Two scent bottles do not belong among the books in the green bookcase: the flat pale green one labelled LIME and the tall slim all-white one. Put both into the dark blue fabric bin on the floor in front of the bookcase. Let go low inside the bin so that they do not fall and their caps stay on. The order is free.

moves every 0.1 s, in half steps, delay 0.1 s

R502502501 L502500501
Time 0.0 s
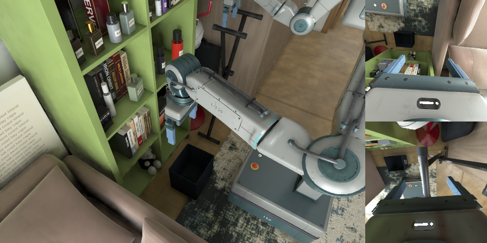C550 R563653545500600500555500584110e635630498 L499647363500600500446500416110e563595299

R512502495501500502500 L498500501497504503500
R526504488503500505500 L490498506492510506493
R549506474504500507500 L481494509482522512500
R570506463508500510500 L469488514473534517486
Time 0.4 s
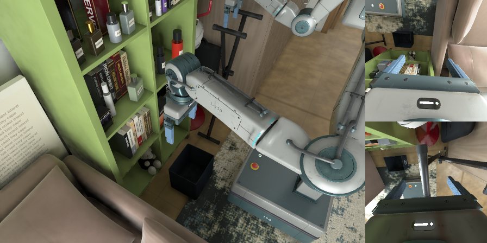C550 R566653543498600501555500584110e639633496 L498646364497600496441495419110e563599302

R585504453509500513500 L459484520465542524500
R595500449509500513500 L452480524460548526494
R598492446509500513500 L451476528455552527500
R598486446509500513500 L448474532453554529494
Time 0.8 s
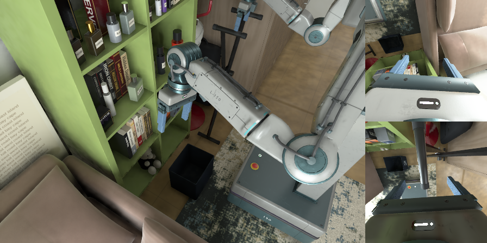C550 R579653535492599506555499584110e651638489 L491644367483597481427474437090e564610313

R596480445509500513500 L449470534451554528500
R594476445510500511500 L449468536451552528494
R592470444510500511500 L450464538451552526500
R587468447508500510500 L452462541450552526494
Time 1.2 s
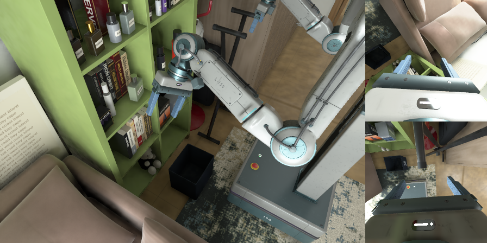C550 R596649525484598513555498584110e672642475 L481638373457582464418447477078e568627337

R577468454506498510500 L451460543450552526500
R559474464504498507500 L453460545450552526494
R539484477 L454458548450552526500
R520494489501500502500 L455458550448550525494
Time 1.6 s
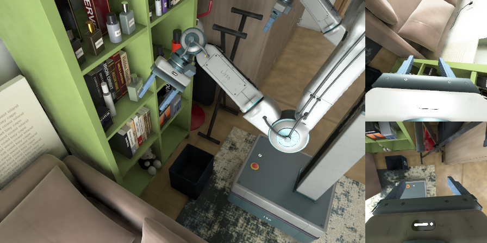C550 R607644518479596516554498584110e684641469 L473631381434563459426435518066e573633350

L457456553448550525500
R502502499 L459456553448550525494
L460454556450552526500
L460454556450552526500
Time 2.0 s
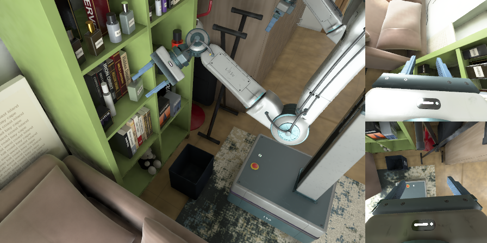C550 R608643518478596516554498584110e684641468 L465624390415541466447437557054e579636357

L462454556450552526500
L462456556450552526500
L462458558450552524500
R502502501 L463458559452552524497
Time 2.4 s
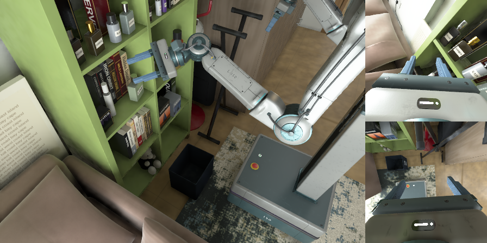C550 R608643517478596516554498584110e684641468 L459617398404522481473451583054e580637357

L463458560452552524497
L465458561452552524497
L465460559452550524500
L470464556457548522500
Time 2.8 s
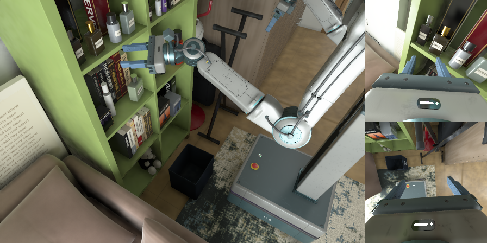C550 R608643518478596516554498584110e685641468 L452609410401505510509479597051e576634352

L475470545464540519500
L482478535472530513500
L490486522481520509500
hold
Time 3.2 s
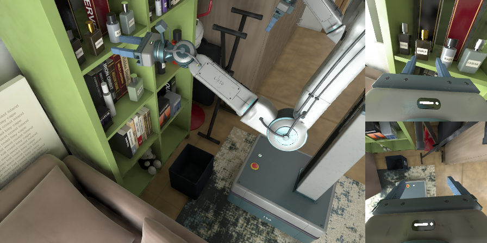C550 R608643518478596516554498584110e685641468 L448605416404500528528497596051e572632349

hold
hold
L502500501
hold
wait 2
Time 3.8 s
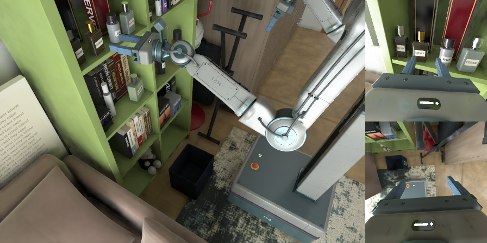C550 R608643518478596516554498584110e685641468 L448604417405500531531500595051e570631349

L504502501
R504504499
hold
L504502499
hold
R502502501
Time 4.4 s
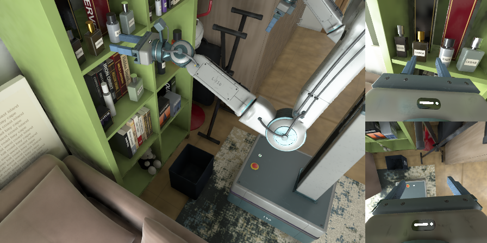C550 R608644517478596516554498584110e685641468 L448605417405500531531500595051e570631349

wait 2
R502508501 L502506501
R502516501e488516505 L502514501e494512500
R502528501e488528505 L502526501e494524500
R502538501e486542507 L502538501e494538500
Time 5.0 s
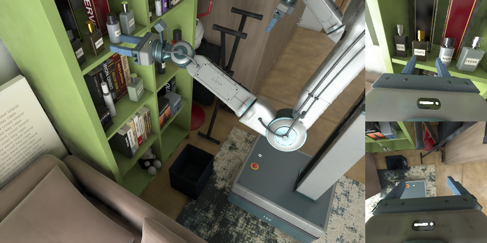C550 R608644518478596516554498584110e685641468 L448605417405500531531500595051e571632349

R502548501e488548505 L502546501e494544500
R502560501500500500500e493552502 L502558501e498550501
R502566501e496554499 L502564499e499554502
R502566501e496554501 L502564499e499554502
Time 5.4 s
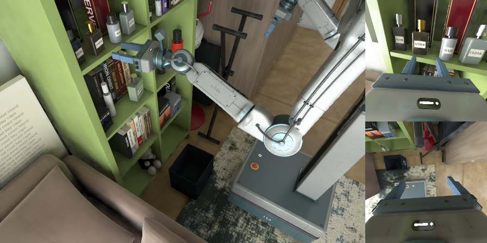C550 R608652518478596516554498584110e685649468 L448613417405500531531500595051e571639349

R502560499e493554502 L502558499e498552501
R502556499e493554504 L502554499e496552501
R502554501e492554506 L502554501e496552501
R502554501e490554508 L502552501e494550500
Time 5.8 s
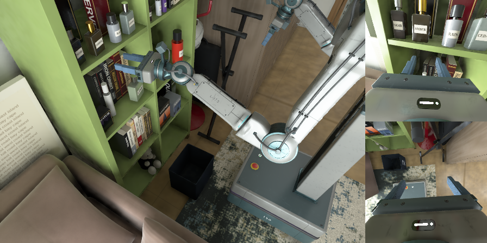C550 R608663517478596516554498584110e686660467 L448624417405500531531500595051e571651349

R502554501e492554506 L502554501e496552501
R502554501e490554506 L502552499e494550500
R502556501e493554504 L502554499e496552499
R502554501e490554506 L502552499e496552499
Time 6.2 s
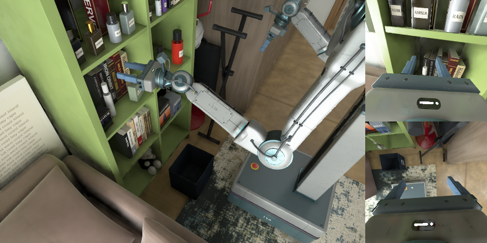C550 R608671518478596516554498584110e686667468 L448632417405500531531500595051e571657349

R502556501e493554504 L502554501e496552501
R502554501e490554506 L502552501e496550501
R502552501e490554506 L502552501e494550500
R502554499e490554506 L502552499e496550501
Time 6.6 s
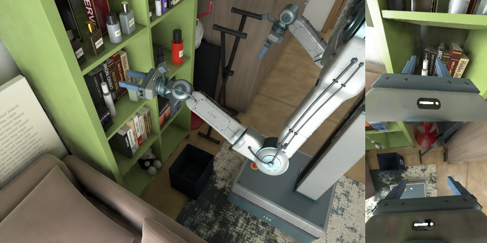C550 R608680518479596516554498584110e686676468 L448641417405500531531500595051e571666349

R502554499e492554506 L502554499e496552499
R502556499e493554504 L502554499e496552501
R502554501e492554506 L502554501e496552501
R502552501e490554506 L502552501e494550500
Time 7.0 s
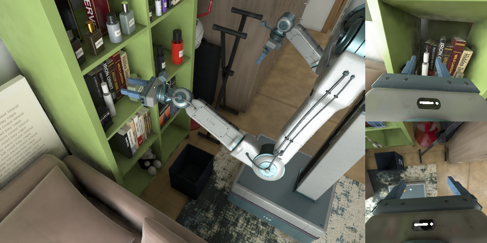C550 R608690517478596516554498584110e686687467 L448651417405500531531500595051e571678349

R502552501e490554506 L502552501e494550500
R502554501e492554506 L502552501e496550501
R502556501e492554506 L502552499e496550501
R502554501e492554506 L502552499e496550501
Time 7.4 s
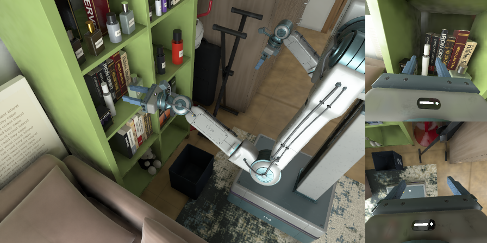C550 R608699517478596516554498584110e686696468 L448660417405500531531500595051e571686349

R502552501e490554508 L502550501e494550500
R502544501e485554508 L502544501e492550500
R502534501e483548510 L502532501e490540499
R502522501e485532508 L502520499e492526498
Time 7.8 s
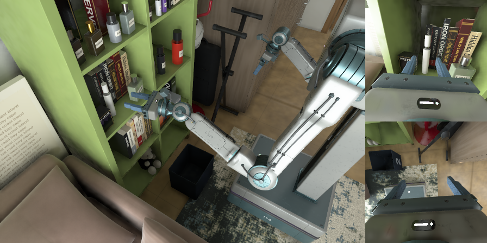C550 R608707518479596516554498584110e685705468 L448668417405500531531500595051e571695349

hold
hold
hold
L502504501
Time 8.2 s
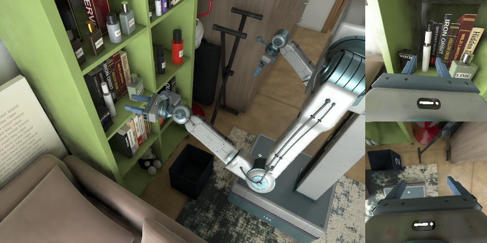C550 R608708518479596516554498584110e685706468 L448669417405500531531500595051e570696349

hold
hold
L488500507
L472500513
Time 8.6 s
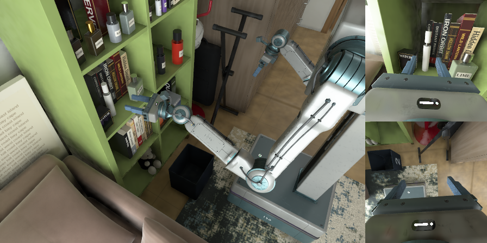C550 R608708518478596516554498584110e685706469 L448670417405500531531500595051e570696349

L449502521
R500504500 L433504527
L424502529
L424500529
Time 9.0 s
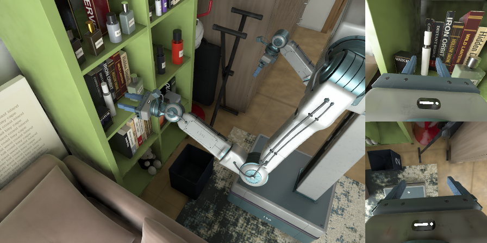C550 R608709518479596516554498584110e685706468 L437670421405500531531500595051e563695357

L429502526
L438502523
L448500517
L461500514
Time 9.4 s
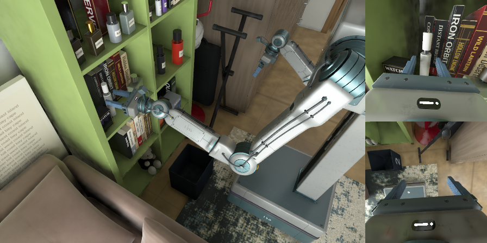C550 R608709518479596516554498584110e685706468 L426670426405500531531500595051e555691365

L477500508
hold
hold
L502500501500500500460
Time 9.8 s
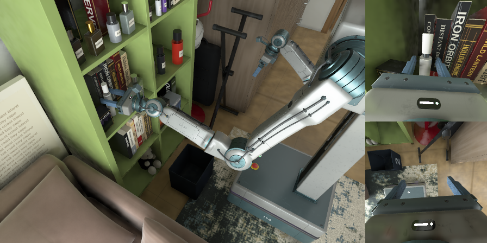C550 R608709518478596516554498584110e685706468 L423670427405500531531500595051e553690367

L502500501500500500460
L500500500500500500460
hold
L502502499500500500460
hold
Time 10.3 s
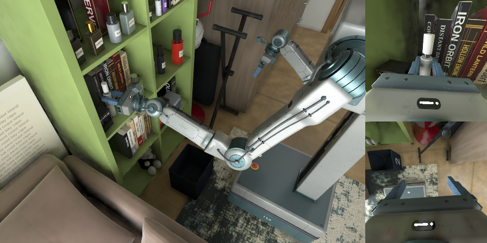C550 R608709518479596516554498584110e685706468 L422670427405500531531500595029e553690367

hold
L502502501
hold
hold
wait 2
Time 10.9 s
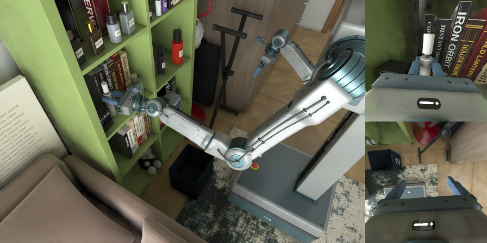C550 R608709518478596516554498584110e685706468 L423670427405500531531500595029e553690367

L509484496
L520470489
L545464471
L570474455
L590488443
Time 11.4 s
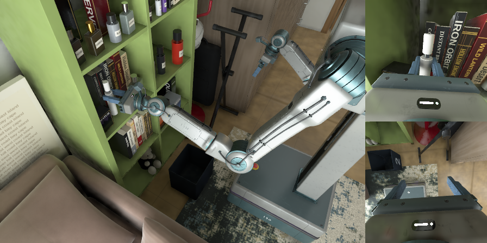C550 R608709518479596516554498584110e685706468 L428665423405501531531500595029e555691361

L597496441502498501500
L603512447506494493500
L607530458510488484500
L604556484520478470500
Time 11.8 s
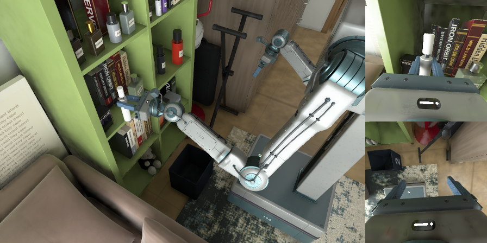C550 R608709517479596516554498584110e685706468 L443666414404502529529498596029e563693349

L594578511528470458500
L584594533532462449500
L579602544535460445500
L578604550535460445500
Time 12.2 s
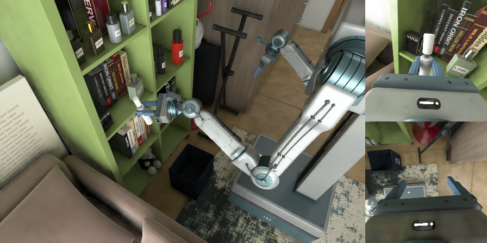C550 R608709518479596516554498584110e685706468 L459681417404526512506476597029e579702359

L577606552537460446500
L579606554535460445500
L580606555535460445500
L584606556535460445500
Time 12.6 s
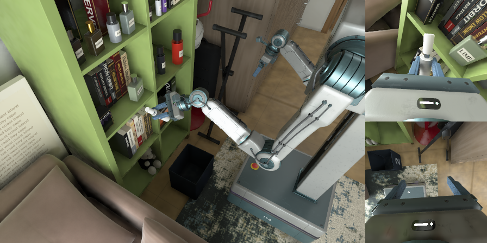C550 R608709518479596516554498584110e685706468 L472699425416554500474460588029e589705379

L587604555537460446500
L587604555537460446500
L586604556535460445500
L584602558535462445500
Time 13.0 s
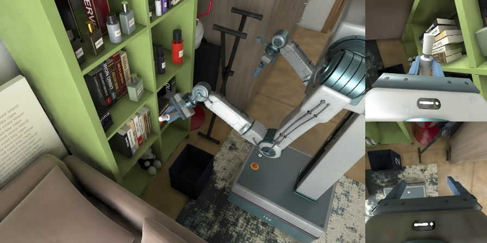C550 R608709518478596516554498584110e685706468 L485714433434575496445456571029e593704389

L583600560535462445500
L578594558535464447500
L572586555532466451500
L559568543525472461500
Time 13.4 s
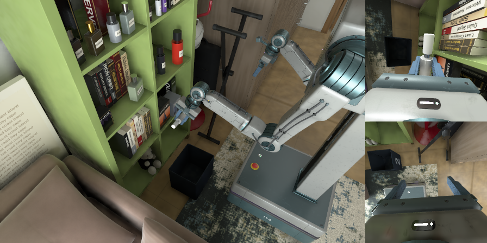C550 R608709518478596516554498584110e685706468 L500733445464593502417467545029e594703395

L544548530520480472500
L526526517512488485500
L512512508
hold
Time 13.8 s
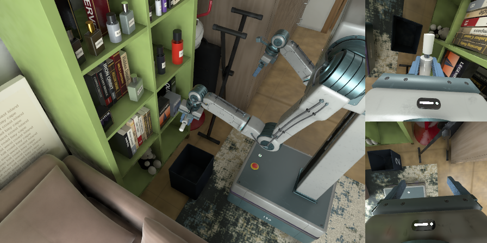C550 R608709518478596516554498584110e685706468 L506739449475597507410474535029e594703396

hold
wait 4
L499500498
hold
hold
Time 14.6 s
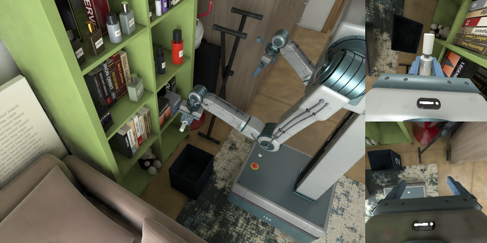C550 R608709518478596516554498584110e685706468 L506739449476597508410475534029e593703395

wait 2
R502506499 L500502500
R502512499e491512504 L500510500e495510503
R502522499e490522506 L500520500e495520503
R500532500e488536507 L502532501e497532503
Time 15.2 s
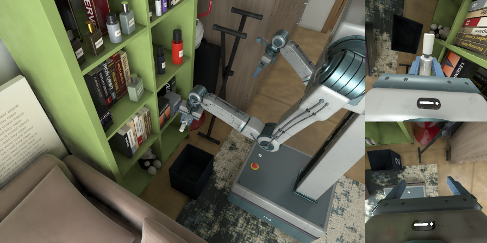C550 R609710518479596516554498584110e685708468 L505740449476597508410475534029e593704395

R500540500e488544507 L502540501e497540503
R500550500e490550506 L502548501e497548503
R502560499e495554503 L501556498e496552501
R501568498e498554499 L501564498e496554499
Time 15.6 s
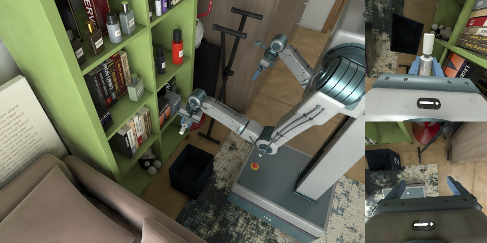C550 R608717518479596516554498584110e685715468 L505747449476597507410475534029e593712395

R501566498e498554499 L501564498e498554499
R500560500e495554503 L502560501e498552501
R502554501e492554506 L502554501e498552501
R502554501e492554506 L502552501e497552503
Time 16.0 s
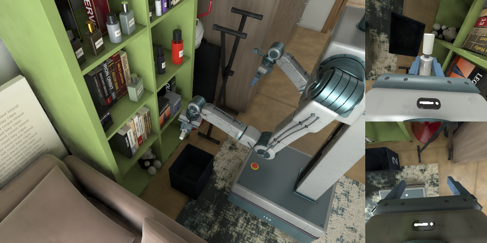C550 R608727518478596516554498584110e686724468 L505758449476597508410475534029e593721395

R502552499e490554506 L501550498e495552503
R501554498e490554506 L501552498e496552501
R501552498e490554506 L500550500e495552503
R500556500e490554506 L500554500e497552503
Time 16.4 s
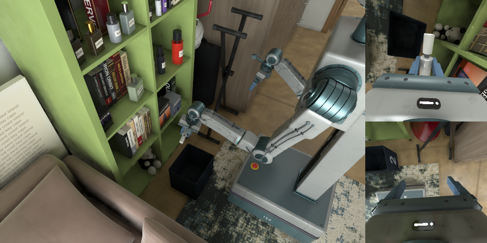C550 R609736518479596516554498584110e686733468 L505767448476597508410475534029e593730395

R500554500e490554506 L500552500e497552503
R502556501e493554504 L500554500e498552501
R502554499e493554504 L502552501e498552501
R502554499e492554506 L502552501e498552501
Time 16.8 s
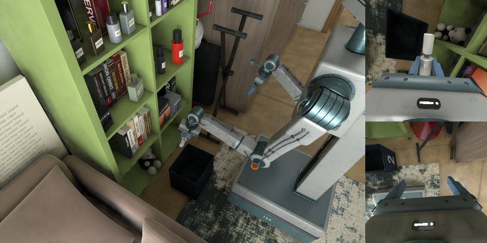C550 R608744518479596516554498584110e686740468 L505775449476597508410475534029e593737395

R501552498e490554506 L502550499e498552501
R500554500e490554506 L501554498e496552501
R500554500e490554506 L501552498e496552501
R500556500e493554504 L500556500e496552501
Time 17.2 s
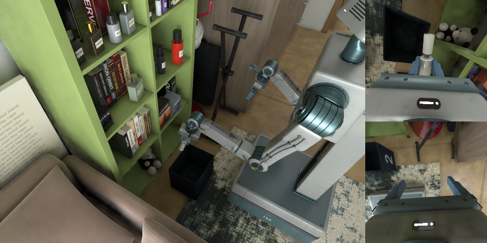C550 R608754518478596516554498584110e686751468 L506785448476597508410475534029e593748395

R501554498e493554504 L500552500e497552503
R502554499e493554504 L500552500e497552503
R502554499e493554504 L500552500e497552503
R502552501e490554506 L502550501e497552503
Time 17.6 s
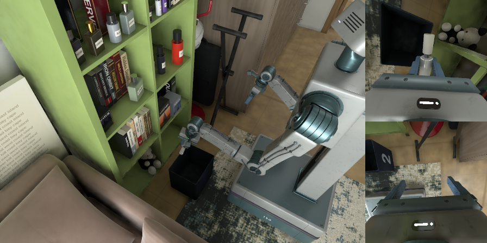C550 R608762518478596516554498584110e686758467 L505793448476597507410475534029e593754395

R500554500e492554506 L502554501e498552501
R500554500e490554506 L500552500e498552501
R500556500e493554504 L500554500e496552501
R500554500e492554506 L500552500e496552501
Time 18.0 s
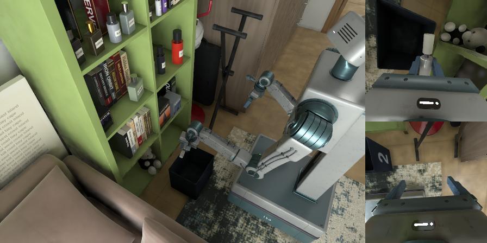C550 R608772518478596516554498584110e686769468 L505803449476597508410475534029e593766395

R501554498e492554506 L500552500e498552501
R501554498e492554506 L500552500e498552501
R501554498e493554504 L500552500e498552501
R500550500e490554506 L500548500e497552503
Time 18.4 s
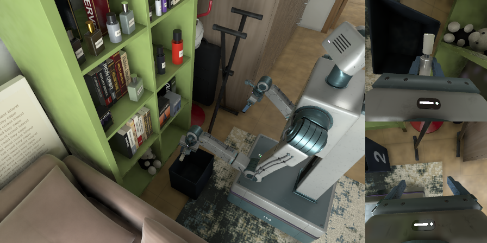C550 R608781518478596516554498584110e686778468 L505811449476597508410475534029e593775395

R502544501e485554508 L502542501e497552503
R502534501e485548510 L502532501e497544503
R502524501e487534509 L500522500e495530503
hold
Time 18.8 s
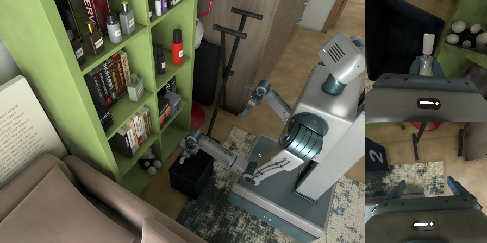C550 R609787518479596516554498584110e685784468 L506818449476597508410475534029e593781395

hold
hold
L501522496
L502544494
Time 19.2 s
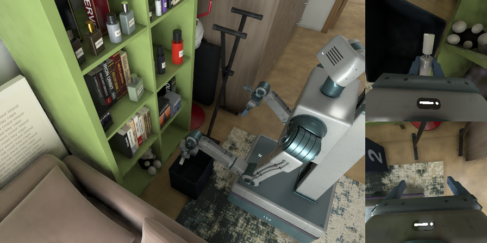C550 R609789518479596516554498584110e685786468 L505819449476597508410475534029e593783395

L502578492
L502602492
L504624493
L505634495
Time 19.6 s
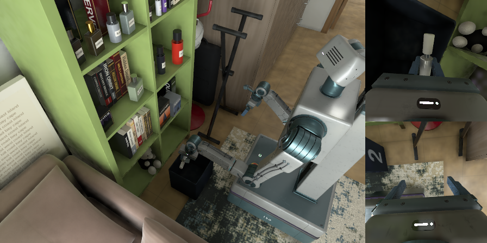C550 R609789518478596516554498584110e685786469 L505835447476597507410475534029e594784393

L507636496
L507636498
L505634495
L505630495
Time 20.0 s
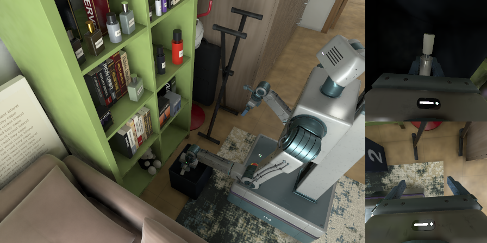C550 R609789518478596516554498584110e685786469 L507858447476597507410475534029e591783393

L505612495
L504590499
L504568499
L502554501
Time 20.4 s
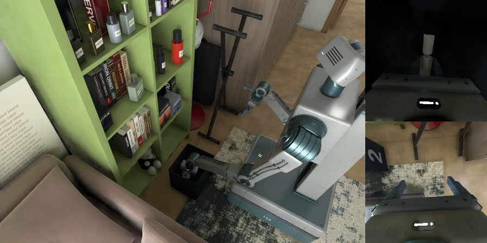C550 R609789518478596516554498584110e685786469 L507873446476597507410475534029e587782394

L502546499
L500540500500502500511
L500528500
hold
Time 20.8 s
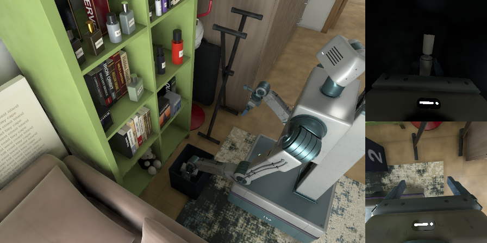C550 R609789518478596516554498584110e685786469 L508882446476597507410475535029e581780397

L499506502
hold
hold
hold
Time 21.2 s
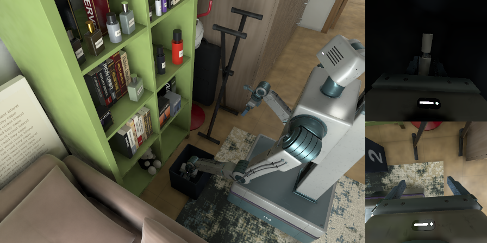C550 R609789518478596516554498584110e685786469 L507881446476597508410475535039e581779398

hold
L509488498
L511464497
L511424497
L504390499
L502364501
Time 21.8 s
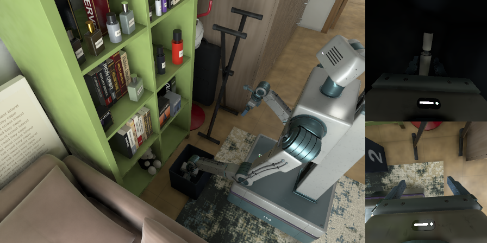C550 R609789518478596516554498584110e685786469 L509874446476597508410475535040e589783393

L497348503
L495340505
L493340504
L493338504
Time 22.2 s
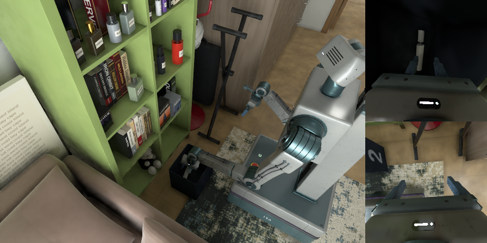C550 R609789518478596516554498584110e685786469 L508849446476597508410475535040e595784391

L493340502502498501508
L489338503508496500500
L482338504516490502516
L472338503528484505500
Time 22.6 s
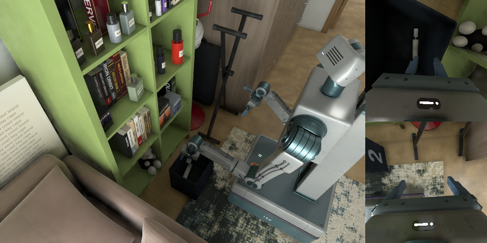C550 R609789518478596516554498584110e685786469 L507821447475596510410473533055e594784393

L463340500541478509508
L455340498551474510500
L451340497557470511508
L451338499559468512500
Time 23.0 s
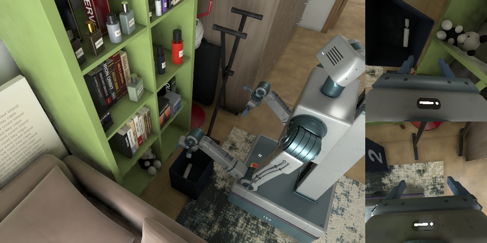C550 R609789518478596516554498584110e685786469 L500794447468591528408463514072e585783385

L451338499561468512508
L449336497561470512500
L450336495559470512508
L450334495559470512500
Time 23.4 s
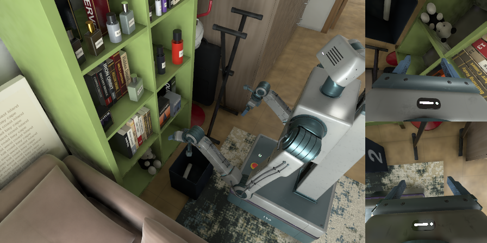C550 R609789518478596516554498584110e685786469 L492767447455574550411458483088e573780374

L452336493557470511508
L452334493557470511500
L453334491557472511500
L453332491558470514500
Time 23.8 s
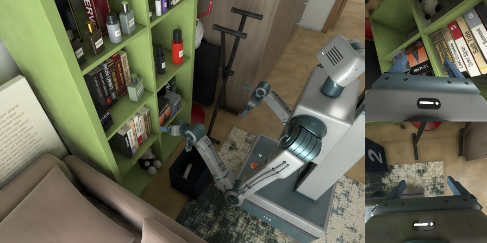C550 R609789518478596516554498584110e685786469 L484739446441552562419463454096e561775367

L451332489558470514500
L452334487558468514500
L450336485558468514500
L455342484557470513500
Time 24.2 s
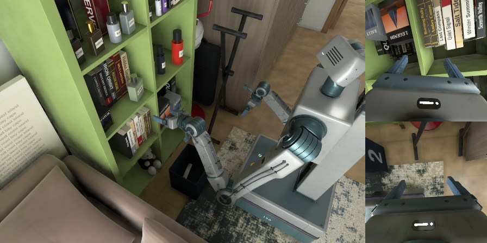C550 R609789518478596516554498584110e685786469 L475710444427526563432477431096e550768368

L459354485553472512500
L468384487543478510500
L477416492531484506500
L489454495
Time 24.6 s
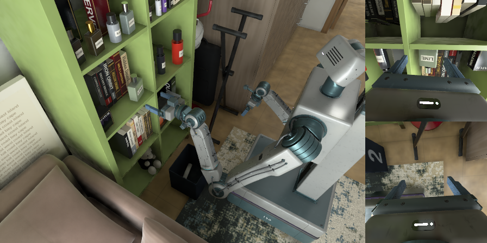C550 R609789518478596516554498584110e685786469 L468687442417504556444496417096e543763375

L495478497508496502500
hold
hold
hold
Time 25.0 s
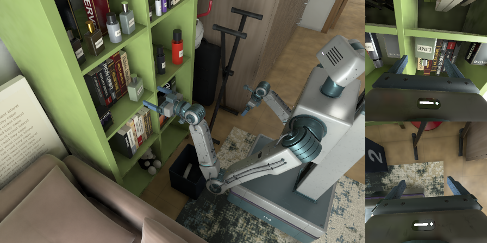C550 R609789518478596516554498584110e685786469 L467683441416500554446500416096e542762377

hold
hold
L502502501
L504502501
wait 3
L485500508
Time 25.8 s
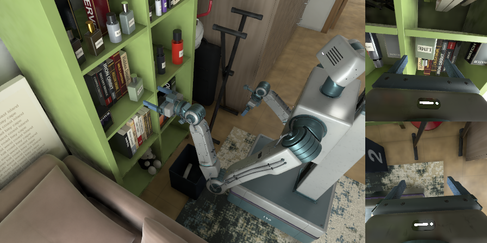C550 R609789518479596516554498584110e685786469 L467683441416500554446500416096e543762377

L466500520
L450498530
L443500534
L443500536
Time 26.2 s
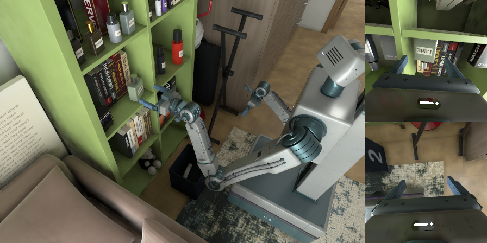C550 R609789518479596516554498584110e685786469 L460683445416500554446500416096e541760382

L443500536
L445500535
L448500532
L455500529
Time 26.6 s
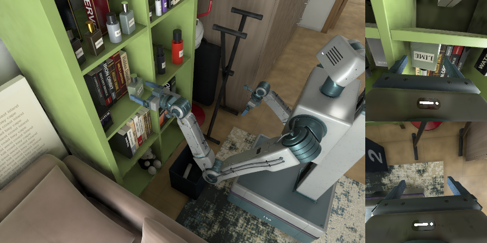C550 R609789518478596516554498584110e685786469 L451683451416500554446500416096e539758387

L463500523
L477500515
hold
hold
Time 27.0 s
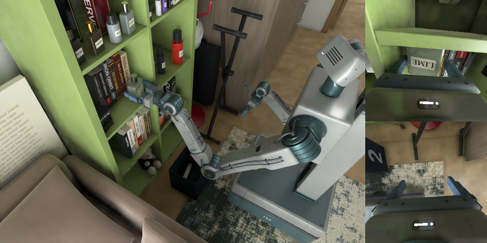C550 R609789518478596516554498584110e685786469 L445683455416500554446500416096e537755392

L502500501500500500460
L502500501500500500460
L502500501500500500460
hold
L502500499500500500460
L501500498500500500490
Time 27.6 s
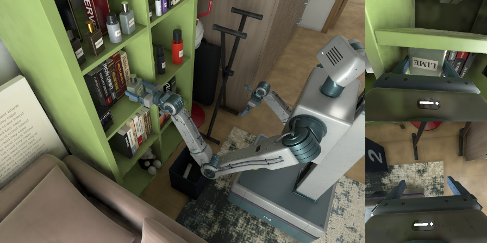C550 R609789518479596516554498584110e685786469 L445683455416500554446500416081e537755392

L501500498500500500490
L501500498500500500490
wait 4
L507484496
L520468489
L545464471
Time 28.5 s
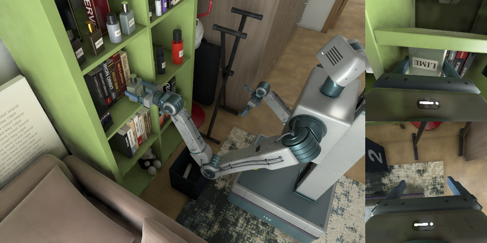C550 R608789518479596516554498584110e685786469 L446681454416501554446500416081e536754392

L572472455
L590486443
L597496439
L605516441494504500500
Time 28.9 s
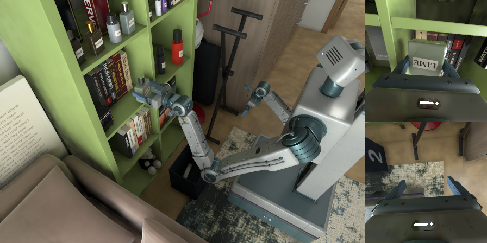C550 R609789518479596516554498584110e685786469 L457678447416501554446500416081e537756387

L610544447486512498500
L603586466472520495500
L593620484461530492500
L578648504453534489500
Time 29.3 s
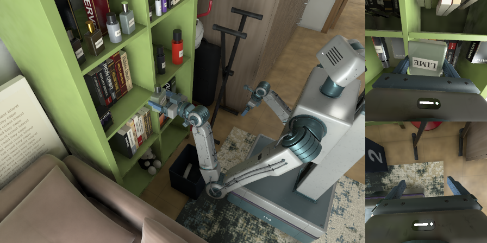C550 R609789518479596516554498584110e685786469 L476689439421510560439491421081e543763367

L569660514449538490500
L561666521447540488500
L558666522445540487500
L556666523445540487500
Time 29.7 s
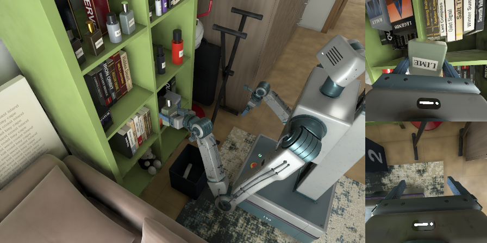C550 R609789518479596516554498584110e685786469 L486716442437534570423475442081e553769357

L556666521445540487500
L554666521445542487500
L557664518445542487500
L558662516443542487500
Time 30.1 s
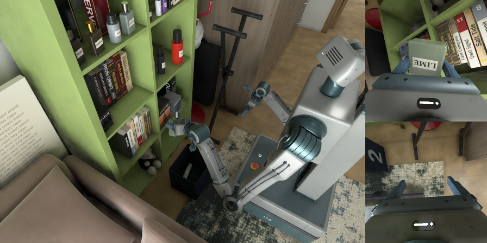C550 R609789518479596516554498584110e685786469 L494741445454557568411467468081e561774360

L561660512444542485500
L563658511442544484500
L566658508442544484500
L567654504440544484500
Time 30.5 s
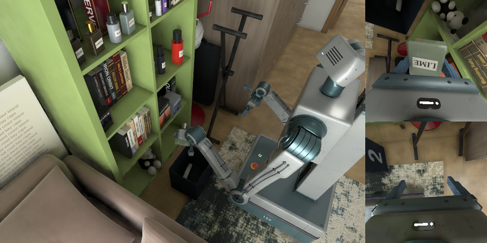C550 R609789518479596516554498584110e685786469 L505772447478583551405471506081e575781375

L568650500441544482500
L571644498441544482500
L572642495441544482500
L568634494445542483500
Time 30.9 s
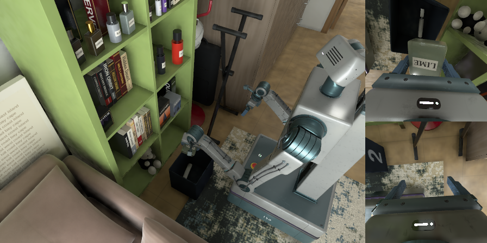C550 R609789518479596516554498584110e685786469 L517797447497597523408489538081e588783390

L560622491448538484500
L545598494462528488500
L531572494473518491500
L516540496
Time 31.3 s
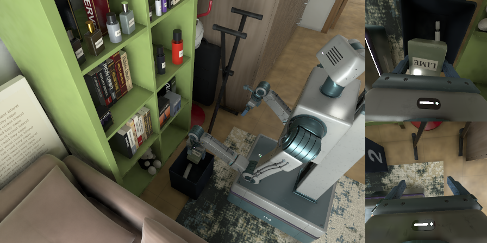C550 R609789518479596516554498584110e685786469 L525814446507600499416507554081e594782398

hold
hold
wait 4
L498498501
hold
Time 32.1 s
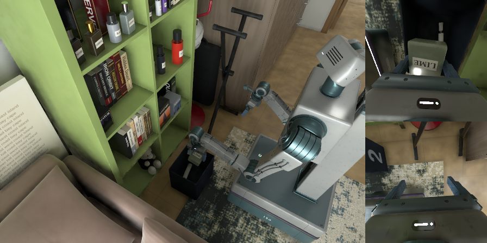C550 R609789518478596516554498584110e685786469 L526818446508600495417510556081e596782400

hold
hold
hold
L501516498
L501540496
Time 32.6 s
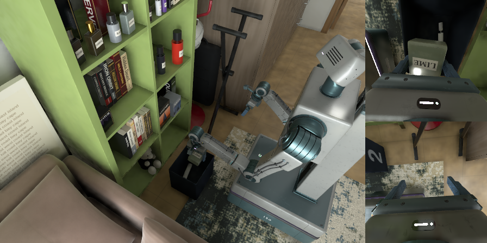C550 R609789518478596516554498584110e685786469 L526819446508600495417510556081e596782400

L503574495
L504598493498500499500
L506618493497500497500
L508628492495500495500
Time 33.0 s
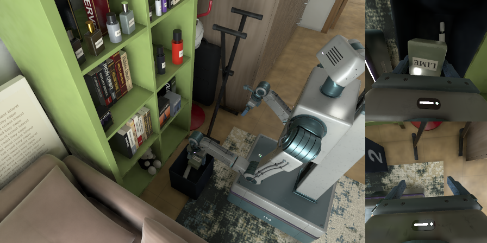C550 R609789518478596516554498584110e685786469 L526831445509599494418510556081e596783398

L508632492494500492500
L508632494492500490500
L508630494492500490500
L507626496492500490500
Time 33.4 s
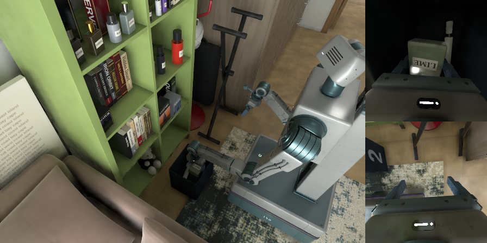C550 R609789518478596516554498584110e685786469 L528856444515598490419518555081e590782398

L506612493
L505594497497500497500
L503570497
L502554501500500500500
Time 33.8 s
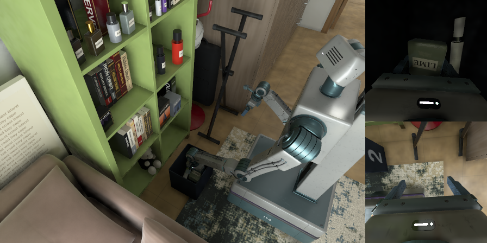C550 R609789518478596516554498584110e685786469 L529874443518598487419522555081e582779401

L501544498
L500540500500500500510
L500528500500500500509
hold
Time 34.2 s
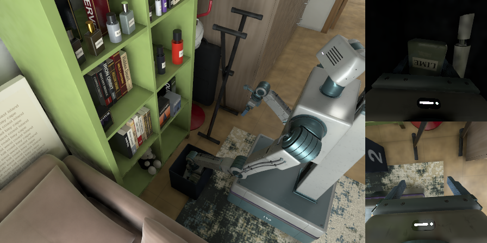C550 R609789518478596516554498584110e685786469 L529880443518597487419522555081e577776404

hold
hold
hold
hold
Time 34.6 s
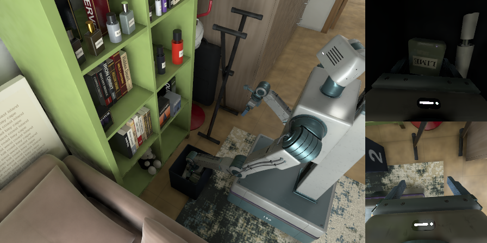C550 R609789518478596516554498584110e685786469 L529880443518598488419522555089e577777404

hold
hold
hold
L498488501
L495468505
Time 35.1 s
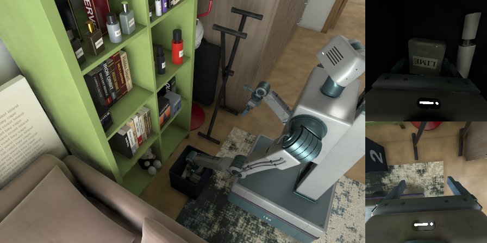C550 R609789518478596516554498584110e685786469 L529880443518598488419522555089e577777404

L492434506501500502500
L490408508503500505500
L492388506504500507500
L492378506504500507500
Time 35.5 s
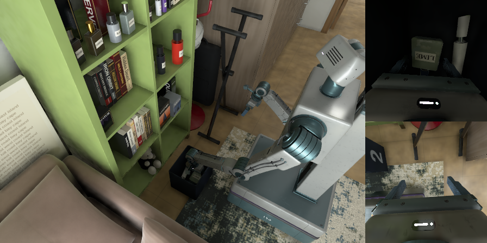C550 R609789518478596516554498584110e685786469 L528869444516598489419520555090e585780400

L495374503506500508500
L493372502506500508500
L495372503506500508500
L495372503506500508500
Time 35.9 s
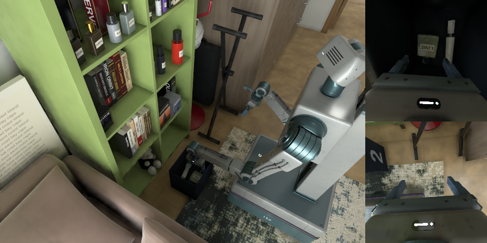C550 R609789518478596516554498584110e685786469 L526848445511599492418514555090e594783397

L495372503504500507500
L495372503504500507500
L493372504506500510500
L490372506508500515500
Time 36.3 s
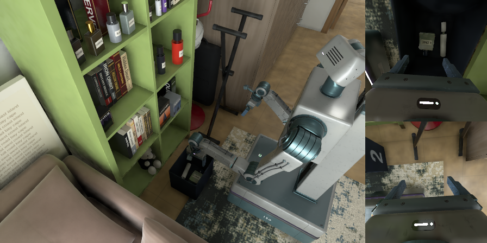C550 R609789518478596516554498584110e685786469 L525826446507600495417508556090e596783398

L488376507511500520500
L490384508513500520500
L490408506512500518500
L493432504508500515500
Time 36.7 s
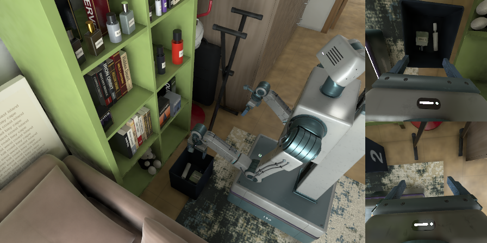C550 R609789518478596516554498584110e685786469 L523806447496600502417496556090e598782401

L495462503506500510500
hold
hold
hold
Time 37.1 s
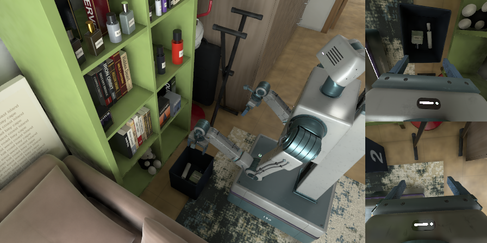C550 R609789518478596516554498584110e685786469 L523799447491599505418489556090e599782402

hold
hold
hold
hold
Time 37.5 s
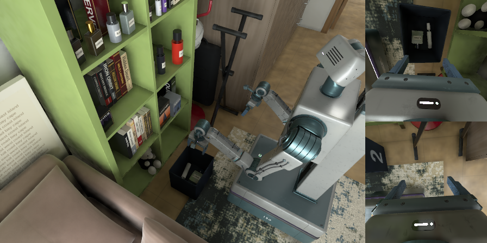C550 R609789518478596516554498584110e685786469 L523799447491599505418489556090e599782402

hold
hold
hold
hold
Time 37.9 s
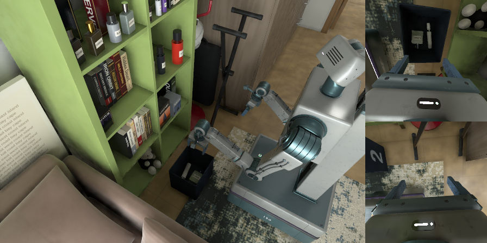C550 R609789518478596516554498584110e685786469 L523799447491599505418489556090e599782402

done
